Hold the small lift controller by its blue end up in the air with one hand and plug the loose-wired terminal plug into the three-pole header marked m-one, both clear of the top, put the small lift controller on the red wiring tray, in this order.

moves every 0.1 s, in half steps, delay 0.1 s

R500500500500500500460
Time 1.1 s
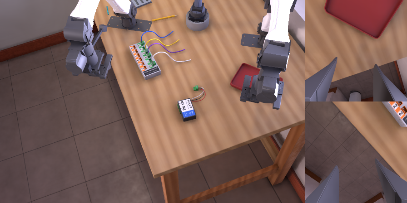C557 R425765467501600501597499474075 L568766429500600501597501474075

R510502493500492500460
R523506481501478501465
R547510465501458501500
R576514447501436501500
R603518438501420501500
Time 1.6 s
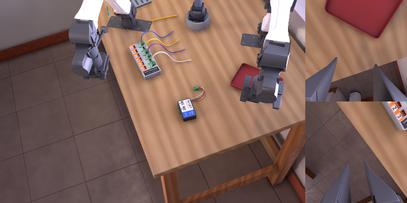C557 R430766463500600501599500489031 L567766429500600501597501474075

R623522436501410501500
R636524444500408503500
R641526452501408504500
R645528465501410504500
R643528475503414503500
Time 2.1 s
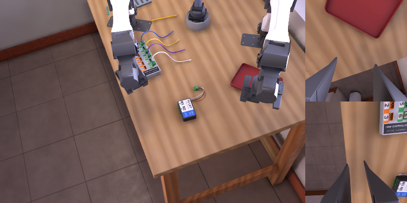C557 R457771451499600499586501550031 L567766429500600501597501474075

R644528488503416503500
R647530498501418504500
R651532508501418504500
R651534519503418506500
R646534526501422504500
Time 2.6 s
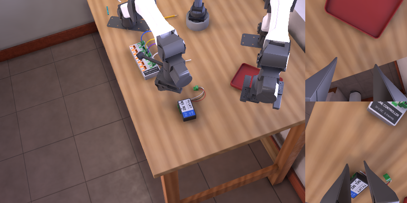C557 R488776449499600497542503591031 L567766429500600501597501474075

R634532534503428506500
R609528539503440506500
R582522536504454507500
R547516533507470507500
R519510523507484507500
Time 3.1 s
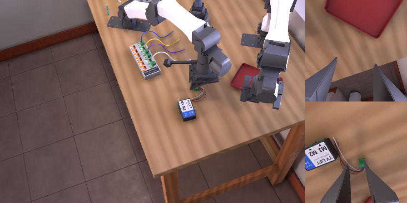C557 R515781453501600494499506600031 L567766429500600501597501474075

R496506522508492509500
hold
hold
R485508519
R495520515510502505500
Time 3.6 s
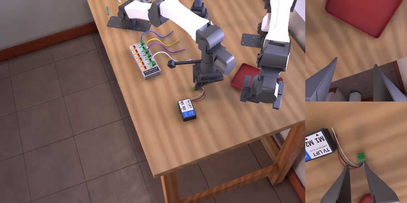C557 R517782453502600493494507600031 L567766429500600501597501474075

R504532513510506499500
R508542515513508496500
R508546517512510495500
R505542514510508496500
R501530510504506496500
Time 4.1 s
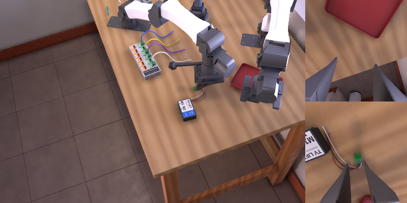C557 R519787455505600497499503600031 L567766429500600501597501474075

R503510503
R501502499
hold
hold
R503490497499502496469
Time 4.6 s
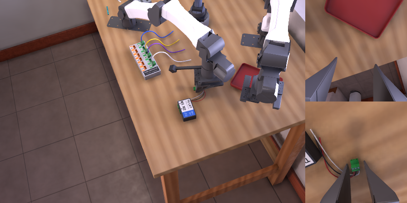C557 R519791456505600499500501600031 L567766429500600501597501474075

hold
hold
hold
hold
R501490499500502497500
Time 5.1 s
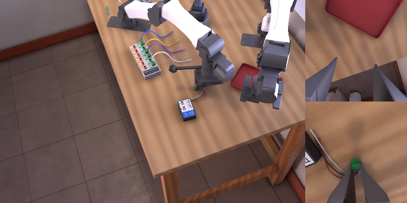C557 R519791456505600499500501600015 L567766429500600501597501474075

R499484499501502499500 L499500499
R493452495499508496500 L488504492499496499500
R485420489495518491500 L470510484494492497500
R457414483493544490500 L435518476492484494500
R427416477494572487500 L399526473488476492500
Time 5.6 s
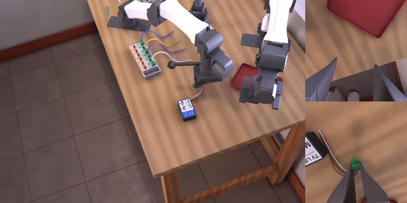C557 R516783455507600497510502599015 L563767428501600499598499478075

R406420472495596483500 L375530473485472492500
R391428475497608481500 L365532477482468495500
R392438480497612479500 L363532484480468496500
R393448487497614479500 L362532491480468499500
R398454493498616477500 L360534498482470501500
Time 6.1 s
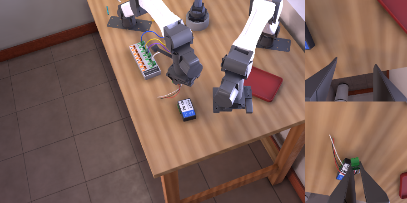C557 R494770449513598487576499565014 L536773424506599488600494501075

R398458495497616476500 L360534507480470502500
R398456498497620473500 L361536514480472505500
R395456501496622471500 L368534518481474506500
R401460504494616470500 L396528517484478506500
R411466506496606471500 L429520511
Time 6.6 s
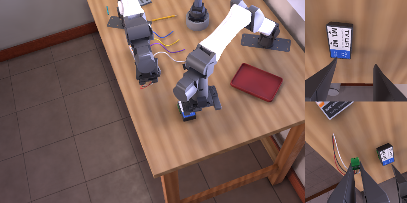C557 R472762449513596474597483483014 L509780427506597476598499522075

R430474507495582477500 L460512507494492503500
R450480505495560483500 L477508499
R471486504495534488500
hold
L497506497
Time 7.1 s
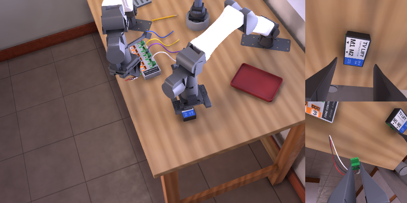C557 R462759450511594467580472447014 L504780428505597475597501525075

hold
hold
R500492500497502497500
hold
L499510499
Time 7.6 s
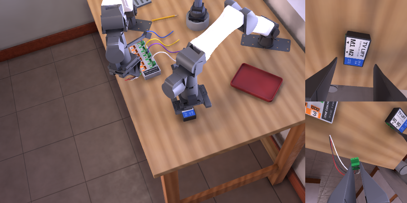C557 R462759450511594467580472446014 L504780428505597475597501525075

L501520499500498497500
L503532500499496496500
L501546499497492494500
L502552496497492494500
L499550496
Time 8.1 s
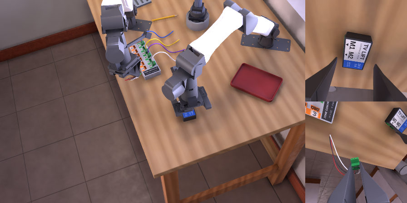C557 R462759450511594467580472446014 L504784428507596473596500527075

L500546497499496496500
L500538500
L501532501500498497500
hold
hold
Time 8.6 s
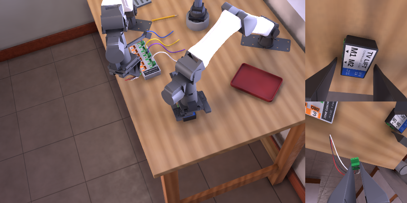C557 R462759450511594467580472446014 L504790427508596472596500529075

hold
L501512501500498497460
L501512501500498497460
L501512501501500499460
L501512501501500499490
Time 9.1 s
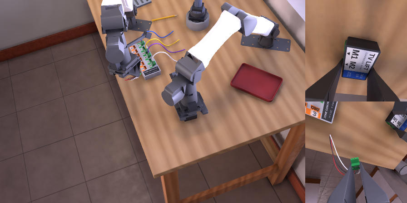C557 R462759450511594467580472446014 L504790427508596472596500530052

L500512503500500497490
L501508504501496499490
L503498503501490499500
L504494502503470500500
L510490499503442500500
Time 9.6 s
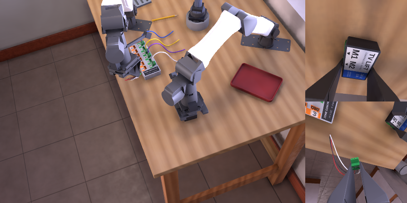C557 R462759450511594467580472446014 L505790427509596473594500533052

L510490493500418503500
L513494488497406503500
L519504488497412500500
L522518491497432497500
L517524492499456496500
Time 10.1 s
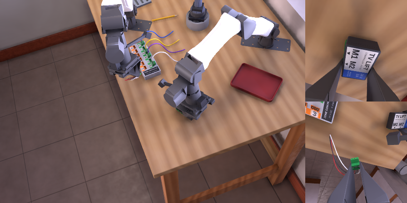C557 R462759450511594467580472446014 L507789427521596483562501579052

L509524492499478499500
L507522496
L507520499
hold
hold
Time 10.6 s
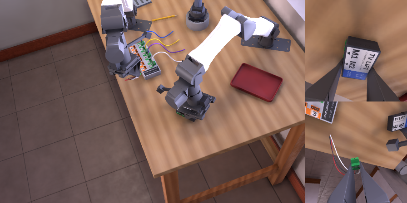C557 R462759450511594467580472446014 L507790426522596484551503586052

L507520499502496496524
hold
hold
hold
L506510497501498499500
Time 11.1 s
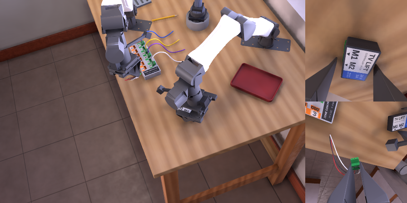C557 R462759450511594467580472446014 L508791426523596484551502586075

L504494499
L501474499504498504500
L503448500514500515500
L506432500524502529500
L513430502543502553500
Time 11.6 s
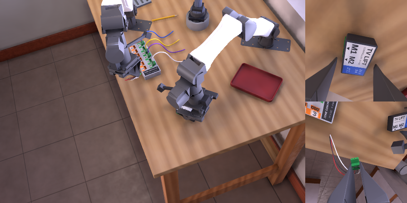C557 R462759450511594467580472446014 L508786426517598492551498586075

L517428501555502577500
L519418488554500594500
L523422481544498595500
L519466480531496578500
L515516484519496553500
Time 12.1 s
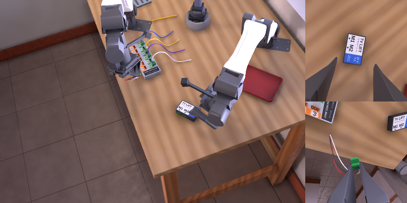C557 R461759450511594467580472446014 L512775425464590526553497585075

L510542491
L506546497
L503536500
L503524503
L503514503504500502500
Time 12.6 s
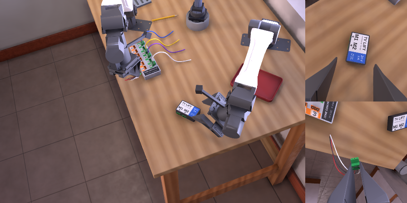C557 R462759450511594467580472446014 L513781423450582529551502586075

hold
hold
L495520507506500500500
L491530511507500499500
L490542512509500498500
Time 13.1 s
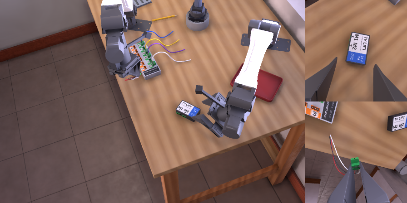C557 R462759450511594467580472446014 L513781423450581529552501586075

L484550515510502496500
L482552516
L484550515507502499500
L488538511
L492528510
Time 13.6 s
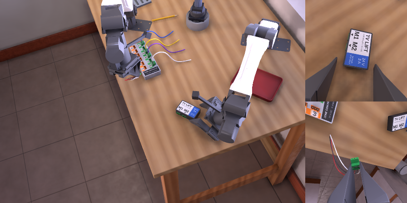C557 R462759450511594467580472446014 L511790425451581533552497585075

L495520507
hold
hold
hold
L497512506504500499460
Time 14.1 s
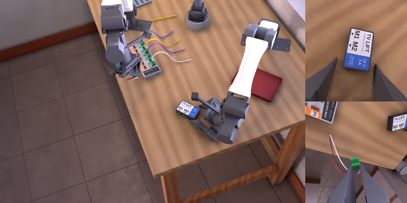C557 R461759450511594467580472446014 L510791426451581533552497585075

L497512506504500499460
L497512506503500500460
L496510504503500500460
R500490500 L496504504503500500490
R500480500496502501500 L496482501501500501490
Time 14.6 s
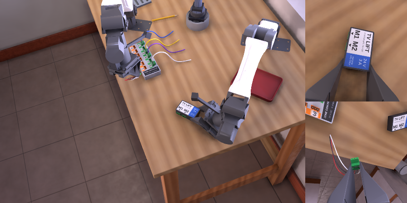C557 R461759450511594467580472446014 L510791426452581533553497585050

R500470503494502503500 L492454500497500503490
R498466504493502504500 L481424506492502500500
R497466503491502502500 L468402518486504497500
R500470500 L443394541479506495500
R503478500 L421400562471508494500
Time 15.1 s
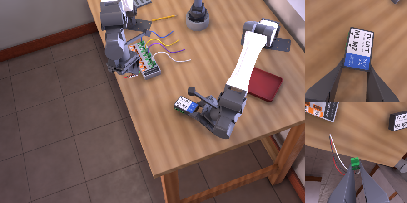C557 R461757450509593466580472446014 L507782429456584531554498584050

L407408582466508496500
L409418599468506497500
L415420608469504501500
L422422607470502503500
L438430589474500507500
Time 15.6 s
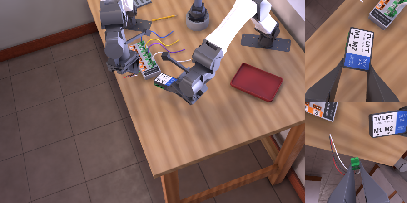C557 R461756450509593465580472446014 L489767446459590514558514580050

L458444563480500508500
L476462539
hold
hold
hold
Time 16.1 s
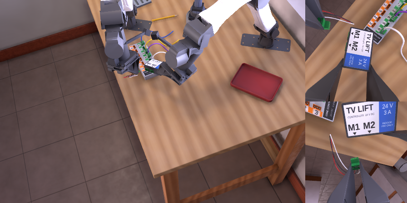C557 R461756450509593465580472446014 L483761456458591506558522578050

R504492502496502501500
R506498503497504500500
R513508505496504498500
R517516509497504497500
R522518512499506496500
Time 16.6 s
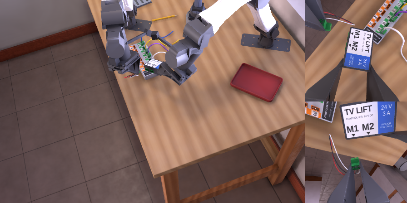C557 R463758451509593464578471445014 L483761457458591506559522578050

R522518512499506496500
R522518512499506496500
R521516511497506497500
R517512509497506497500
R514508506
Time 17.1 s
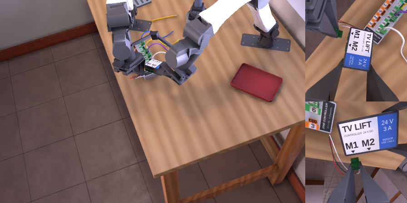C557 R466762453510593465575470442014 L483761457458591506559522578050

R508502503496502498500
R506498503
hold
hold
R501492504
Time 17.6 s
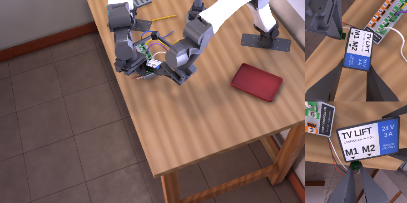C557 R468763454510593464574469441014 L483761457458591506559522578050

R501488507499502501500
R504482504497502500500
R504476502496502501500
R503474500
R503474500
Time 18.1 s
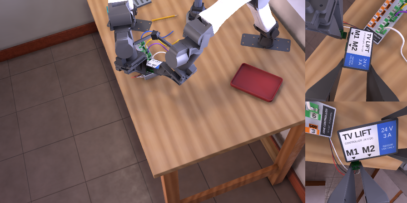C557 R468762455510593464574469440014 L483761457458591506559522578050

hold
hold
R503482497
hold
hold
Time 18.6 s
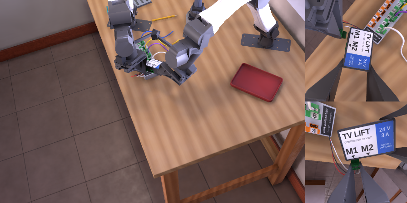C557 R468761455510593464574469441014 L483761457458591506559522578050

hold
hold
hold
L496482498
L496482498497498506500
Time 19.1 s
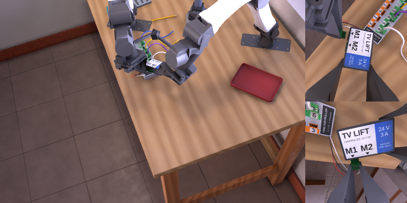C557 R468761455510593463574469441014 L483761457458591506559522578050

hold
hold
L494482497
hold
hold
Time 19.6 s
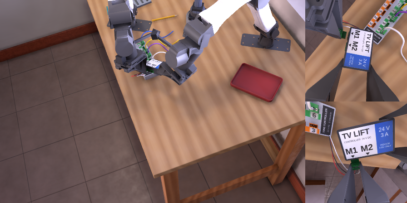C557 R468761455510593463574469441014 L483760457458591506558522578050

R504486499496502498500 L493480498497498506500
R504486499496504498500 L493480495498496507500
hold
L493482498
hold
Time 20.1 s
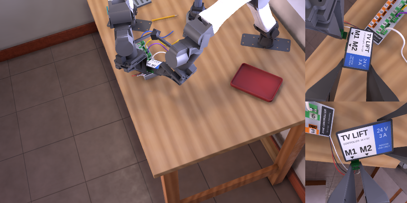C557 R468761455510592463573468439014 L482760456457590505557522579050

hold
R500488500496496501500 L494482500495502507500
R500488500494494503500 L494482500493504507500
hold
R500488500496496501500 L497484500494504505500
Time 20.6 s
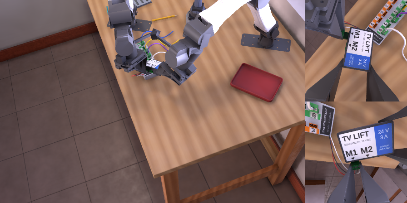C557 R468761455510592463574469441014 L482760456457590504558524578050

R501490501
L496484501497502506500
hold
hold
R503490500497500500500 L494484500500498506500
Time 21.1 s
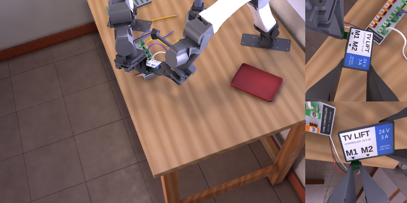C557 R468760455510592463575469441014 L482760456457590504558524577050

R503490500499504499500 L492482497500494506500
R504490502 L490480498
R507492505500502497500 L489480491497494508500
R512500516504496496500 L485478481494494511500
R517508530512494495500 L476474471488494514500
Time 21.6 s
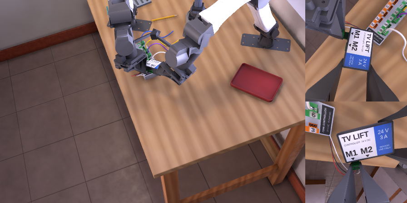C557 R468761455509592463574468440014 L482760456457590504557524579050

R524512544519492491500 L466462457484492521500
R529516558526490490500 L457450444478488526500
R535518574532488487500 L449436430473486533500
R541520587537486485500 L440424417469482540500
R548522600543484482500 L432408402463478545500
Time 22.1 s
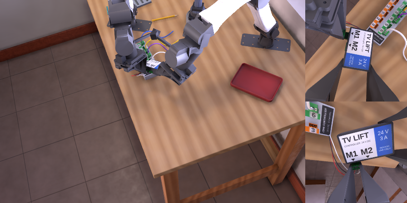C557 R468761455510593464574469440014 L482760455456590503556525579050

R553522614552482480500 L424392390460476551500
R558522629558482477500 L418376377455472557500
R562524641563480475500 L413362366450470564500
R562524644 L411360364
R562524644 L411360364450470564500
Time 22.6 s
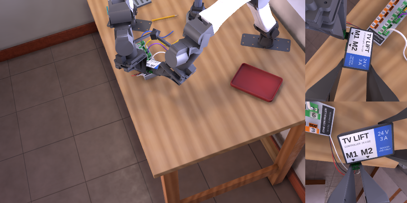C557 R469761456511593464574469441014 L481759454456590502555525579050

hold
hold
R500500500500500500500 L500500500500500500500
hold
hold
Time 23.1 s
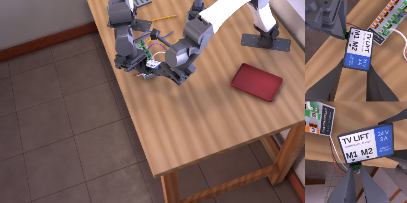C557 R468761455509592463574469441014 L482760455456590504556524579050

hold
hold
hold
R505500509504498496514
hold
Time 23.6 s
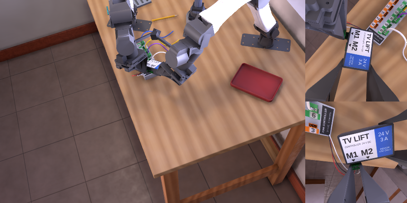C557 R468761455509592463574469441025 L482760455457590504556524579050

R507500507503498497500
R504500504
R500494503
R497480506499500499500
R490462512496498498500
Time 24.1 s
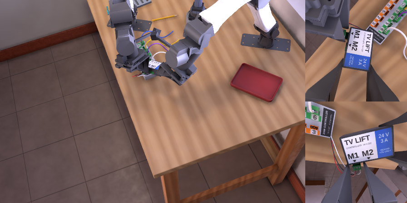C557 R468760456510593464574469440028 L482760455457590503556524579050

R478444520494496497500
R466438528489486497500
R462446535480470496500
R470462538466450498500
R484486539453430502500
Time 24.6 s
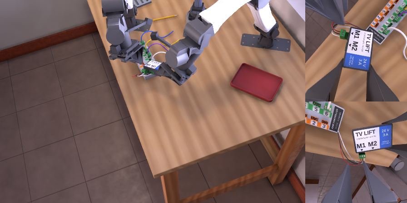C557 R463752460515590459580464451028 L482760455457590503556524579050

R497500535440414509500
R503506530429406514500
R503506527421406521500
R503504524415414526500
R506504522414422530500
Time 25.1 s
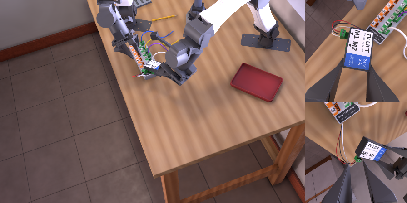C557 R462752467541569440591467525028 L482760455457590503556524579050

R508502520412428531500
R516502515418436532540
R528502504428448528540
R533508492448464520534
R530518483474482510500
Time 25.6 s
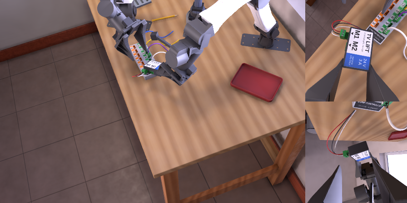C557 R465752470560542432569515571068 L482760455457590503556524579050

R526520484
R516516488499496501500
hold
hold
hold
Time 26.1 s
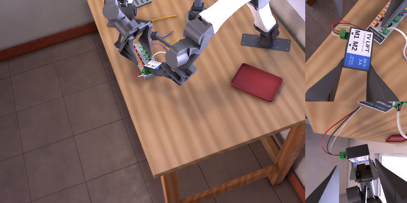C557 R469755468563539433564522573075 L482760455457590503556524579050

hold
hold
R511510501504498499500
R520516498506496497500
R520520487503498497500
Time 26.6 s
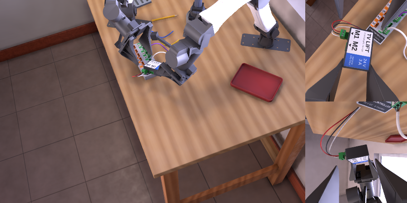C557 R470756468564540434564521574075 L482760455457590503556524579050

R517520474
R513524469499502499500
R510526475
R508524482
hold
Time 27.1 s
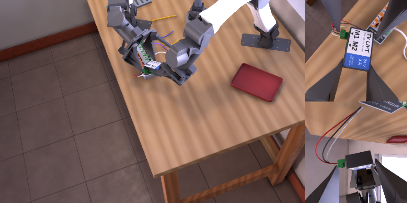C557 R473759463564538434564521574075 L482760455457590503556524579050

R504514496
hold
hold
hold
hold
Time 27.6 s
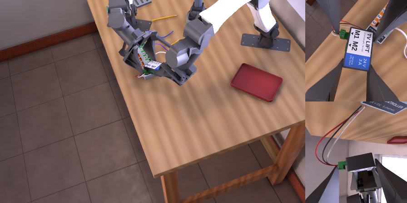C557 R473759462564538433564521574075 L482760455457590503556524579050

hold
R503512503503500500500
R503514506504500499500
R503512503
R501510501501498499500
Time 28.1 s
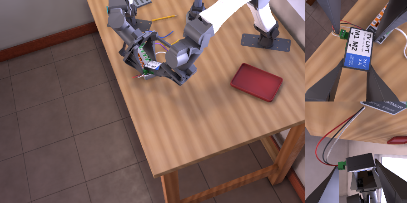C557 R473760462564538434564521574075 L482760455457590503556524579050

hold
hold
hold
R503514506504500499500
R501518507507500499500
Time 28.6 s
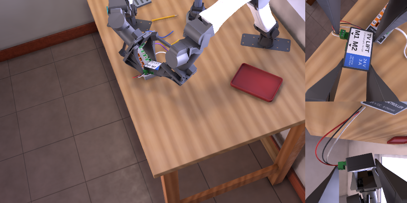C557 R473760462564538433564521574075 L482760455458590503556524579050

R500516506
R501512504504498499500
R503510503501498499500
R503510503
hold
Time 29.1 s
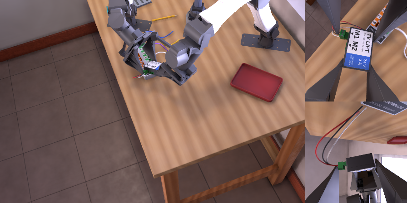C557 R473760462564538433564521574075 L482760455458591503556524579050

R503510503503498497500
hold
hold
R503508503501498499460
R501508504501498499460
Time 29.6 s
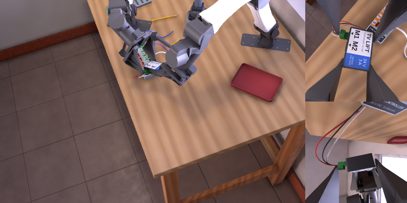C557 R473760462564538433564521574067 L482760454458591502556524580050

R501510504503500497460
R501510504504502496460
R501510504504502496460
R500510503504502496460
hold
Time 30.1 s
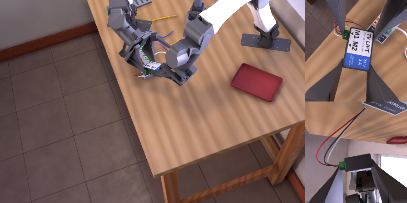C557 R473760462565537433563522574061 L482760454458591502555524580050

hold
hold
hold
hold
hold
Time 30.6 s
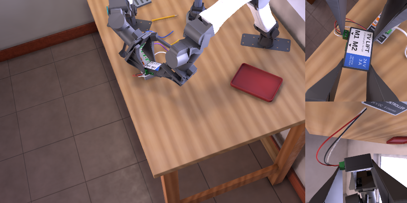C557 R473760462565537433563522574061 L482760454458591502555524580050

hold
hold
hold
hold
hold
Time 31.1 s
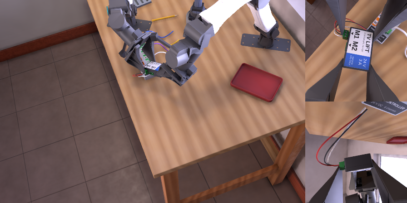C557 R473760462565537433563522574061 L482760454458591502555524580050

hold
hold
hold
hold
hold
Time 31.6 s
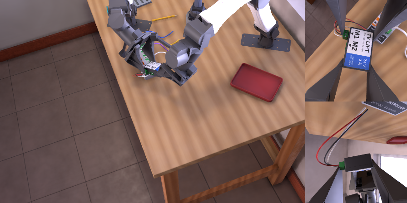C557 R473760462565537433563522574061 L482760454458591502555524580050

hold
hold
hold
hold
hold
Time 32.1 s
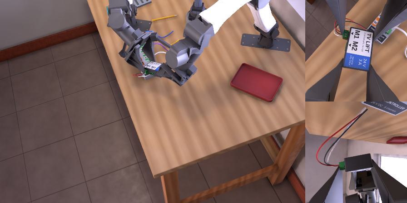C557 R473760462565537433563522574061 L482760454458591502555524580050

hold
hold
hold
hold
hold
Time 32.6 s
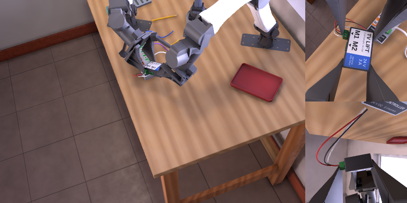C557 R473760462565537433563522574061 L482760454458591502555524580050

hold
hold
hold
hold
hold
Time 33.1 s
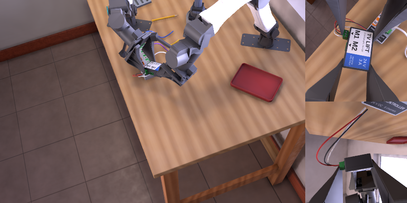C557 R473760462565537433563522574061 L482760454458591502555524580050

hold
hold
hold
hold
hold
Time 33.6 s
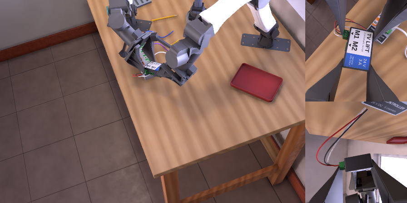C557 R473760462565537433563522574061 L482760454458591502555524580050

hold
hold
hold
hold
hold
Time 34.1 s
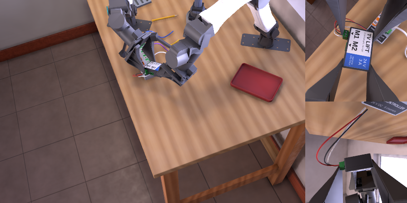C557 R473760462565537433563522574061 L482760454458591502555524580050

hold
hold
hold
hold
hold
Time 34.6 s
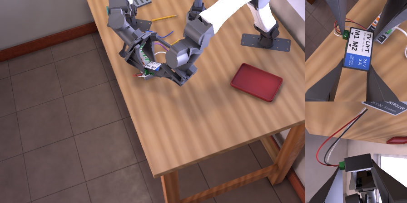C557 R473760462565537433563522574061 L482760454458591502555524580050

hold
hold
hold
hold
hold
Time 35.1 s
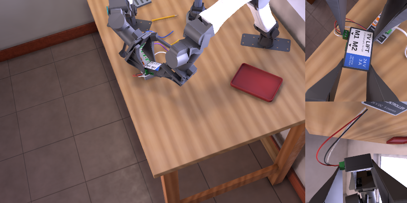C557 R473760462565537433563522574061 L482760454458591502555524580050

hold
hold
hold
hold
hold
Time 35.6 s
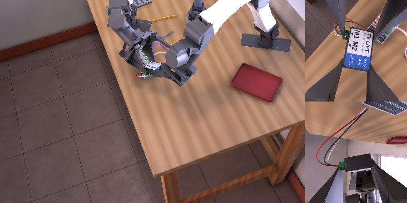C557 R473760462565537433563522574061 L482760454458591502555524580050

hold
hold
hold
hold
hold
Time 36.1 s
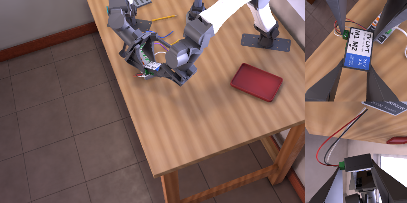C557 R473760462565537433563522574061 L482760454458591502555524580050

hold
hold
hold
hold
hold
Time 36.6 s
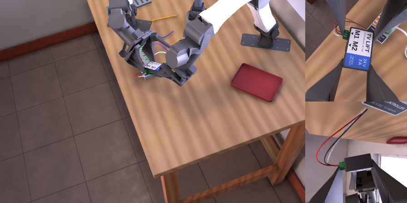C557 R473760462565537433563522574061 L482760454458591502555524580050

hold
hold
hold
hold
hold
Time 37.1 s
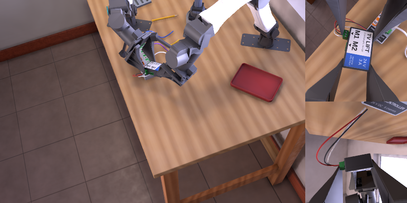C557 R473760462565537433563522574061 L482760454458591502555524580050

hold
hold
hold
hold
hold
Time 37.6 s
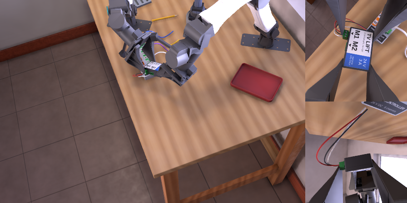C557 R473760462565537433563522574061 L482760454458591502555524580050

hold
hold
hold
hold
hold
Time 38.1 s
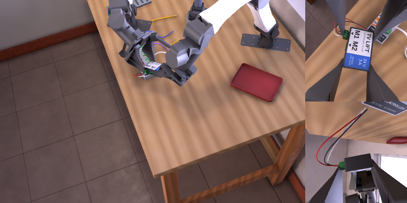C557 R473760462565537433563522574061 L482760454458591502555524580050

hold
hold
hold
hold
hold
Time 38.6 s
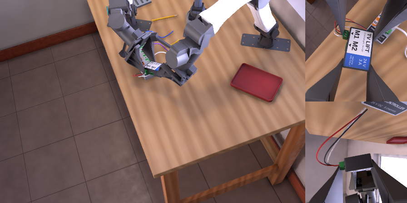C557 R473760462565537433563522574061 L482760454458591502555524580050

hold
hold
hold
hold
hold
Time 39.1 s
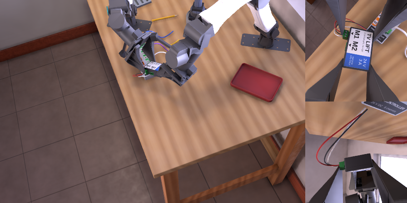C557 R473760462565537433563522574061 L482760454458591502555524580050

hold
hold
hold
hold
hold
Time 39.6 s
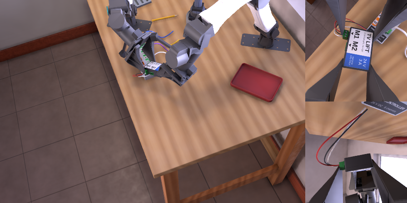C557 R473760462565537433563522574061 L482760454458591502555524580050

hold
hold
hold
hold
hold
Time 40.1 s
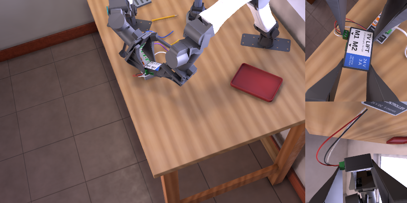C557 R473760462565537433563522574061 L482760454458591502555524580050

hold
hold
hold
hold
R500508503506500497514
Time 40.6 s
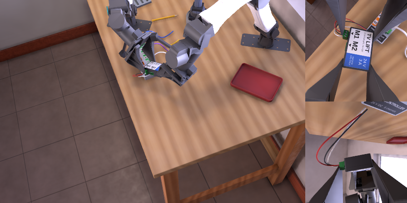C557 R473760462565537433563522574061 L482760454458591502555524580050

hold
R501508504
R495494510503502500500
R489478518500502503500
R472468520506508503500 L496494496
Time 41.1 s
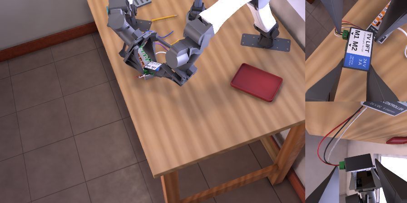C557 R473760462565537434563522574075 L482761454458591502555524580050

R451466515517518501500 L503498492500500503500
R428482495540536499500 L531500477500500500500
R412504475565552497500 L568500459500500494500
R404518466579564498500 L607504445502500490500
R398526469586570500500 L633502446505502490500
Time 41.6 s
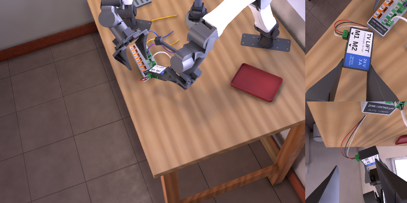C557 R459758461548559435581500559075 L492763448462593502556521580050

R397526486585572504500 L648498454506504492500
R398526495583572505500 L654496464510504493500
R405520509576568509500 L657496479513504496500
R412516516570564512500 L659496490516504499500
R431510517555550510500 L660494506518504502500
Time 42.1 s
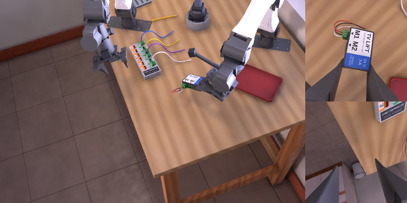C557 R440763460520589459598484512075 L521766439470595508559512580050

R453506513538534506500 L656488517520504507500
R473502509522518504500 L651482532521504511500
L645482543521502514500
L631504548520502519500
L612538549520500522500
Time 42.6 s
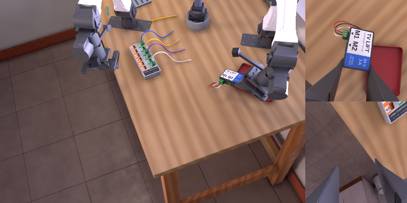C557 R433763462510597476599487490075 L558766444467591524561501580050

L591562552519500523500
L573574556517498522500
L553568552515498519500
L533552545512498516500
L516530529
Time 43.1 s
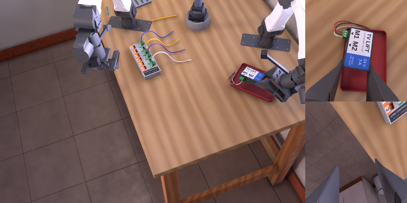C557 R433763462510597476599487490075 L574780454457584533561500579050

L505514517505498509500
hold
L495500507504498507500
hold
hold
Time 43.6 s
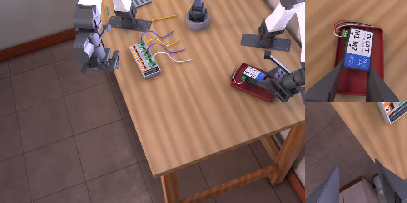C557 R433763462510597476599487490075 L575782455456583534561500579050

L496504504501500504500
L496514504501502501500
L494524511504506502500
L493532520506508503500
L492536527508510503500
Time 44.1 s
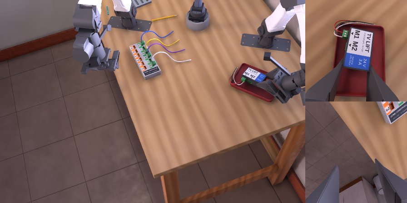C557 R433763462510597476599487490075 L575785456456583534562500578050

L493536525
L493528520506506503500
L495520513
hold
hold
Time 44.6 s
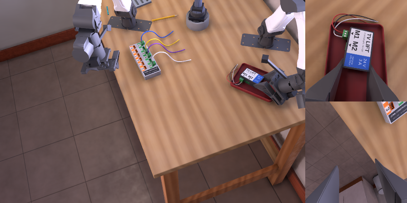C557 R433763462510597476599487490075 L574790459456582538564499576050

L498510507503504500514
hold
hold
L503494494496502498500
L506476483492500497500
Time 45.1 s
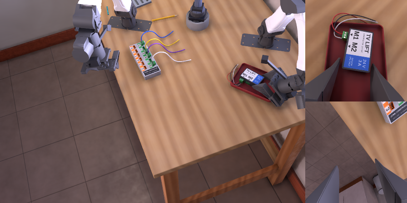C557 R433763462510597476599487490075 L574790459456581539565499576064

L508452476490498498500
L508430473489498499500
L507414472483498499500
L508406471476498498500
L508412473472500499500
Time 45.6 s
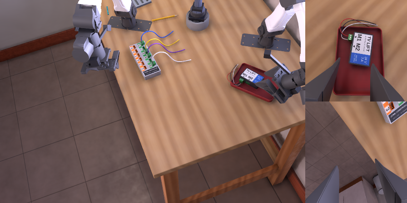C557 R433763462510597476599487490075 L575779455457584533564503577064

L508430476473500497500
L505454485479500498500
L502472490
hold
hold
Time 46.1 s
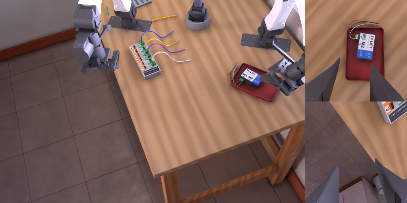C557 R433763462510597476599487490075 L576769451458588521564512576064

hold
hold
hold
hold
hold
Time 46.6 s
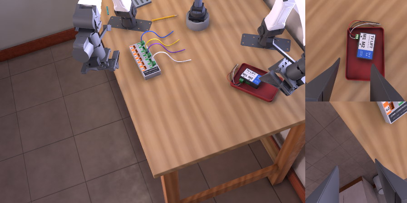C557 R433763462510597476599487490075 L576769451458588521564512576064

hold
hold
hold
hold
hold
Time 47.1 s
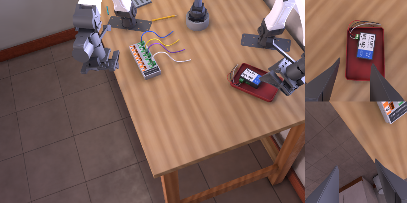C557 R433763462510597476599487490075 L576769451458588521564512576064

hold
hold
hold
hold
hold
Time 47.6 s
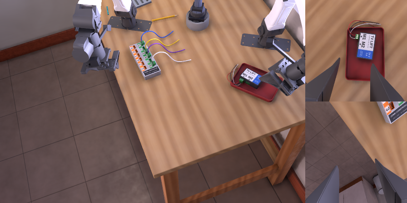C557 R433763462510597476599487490075 L576769451458588521564512576064

done
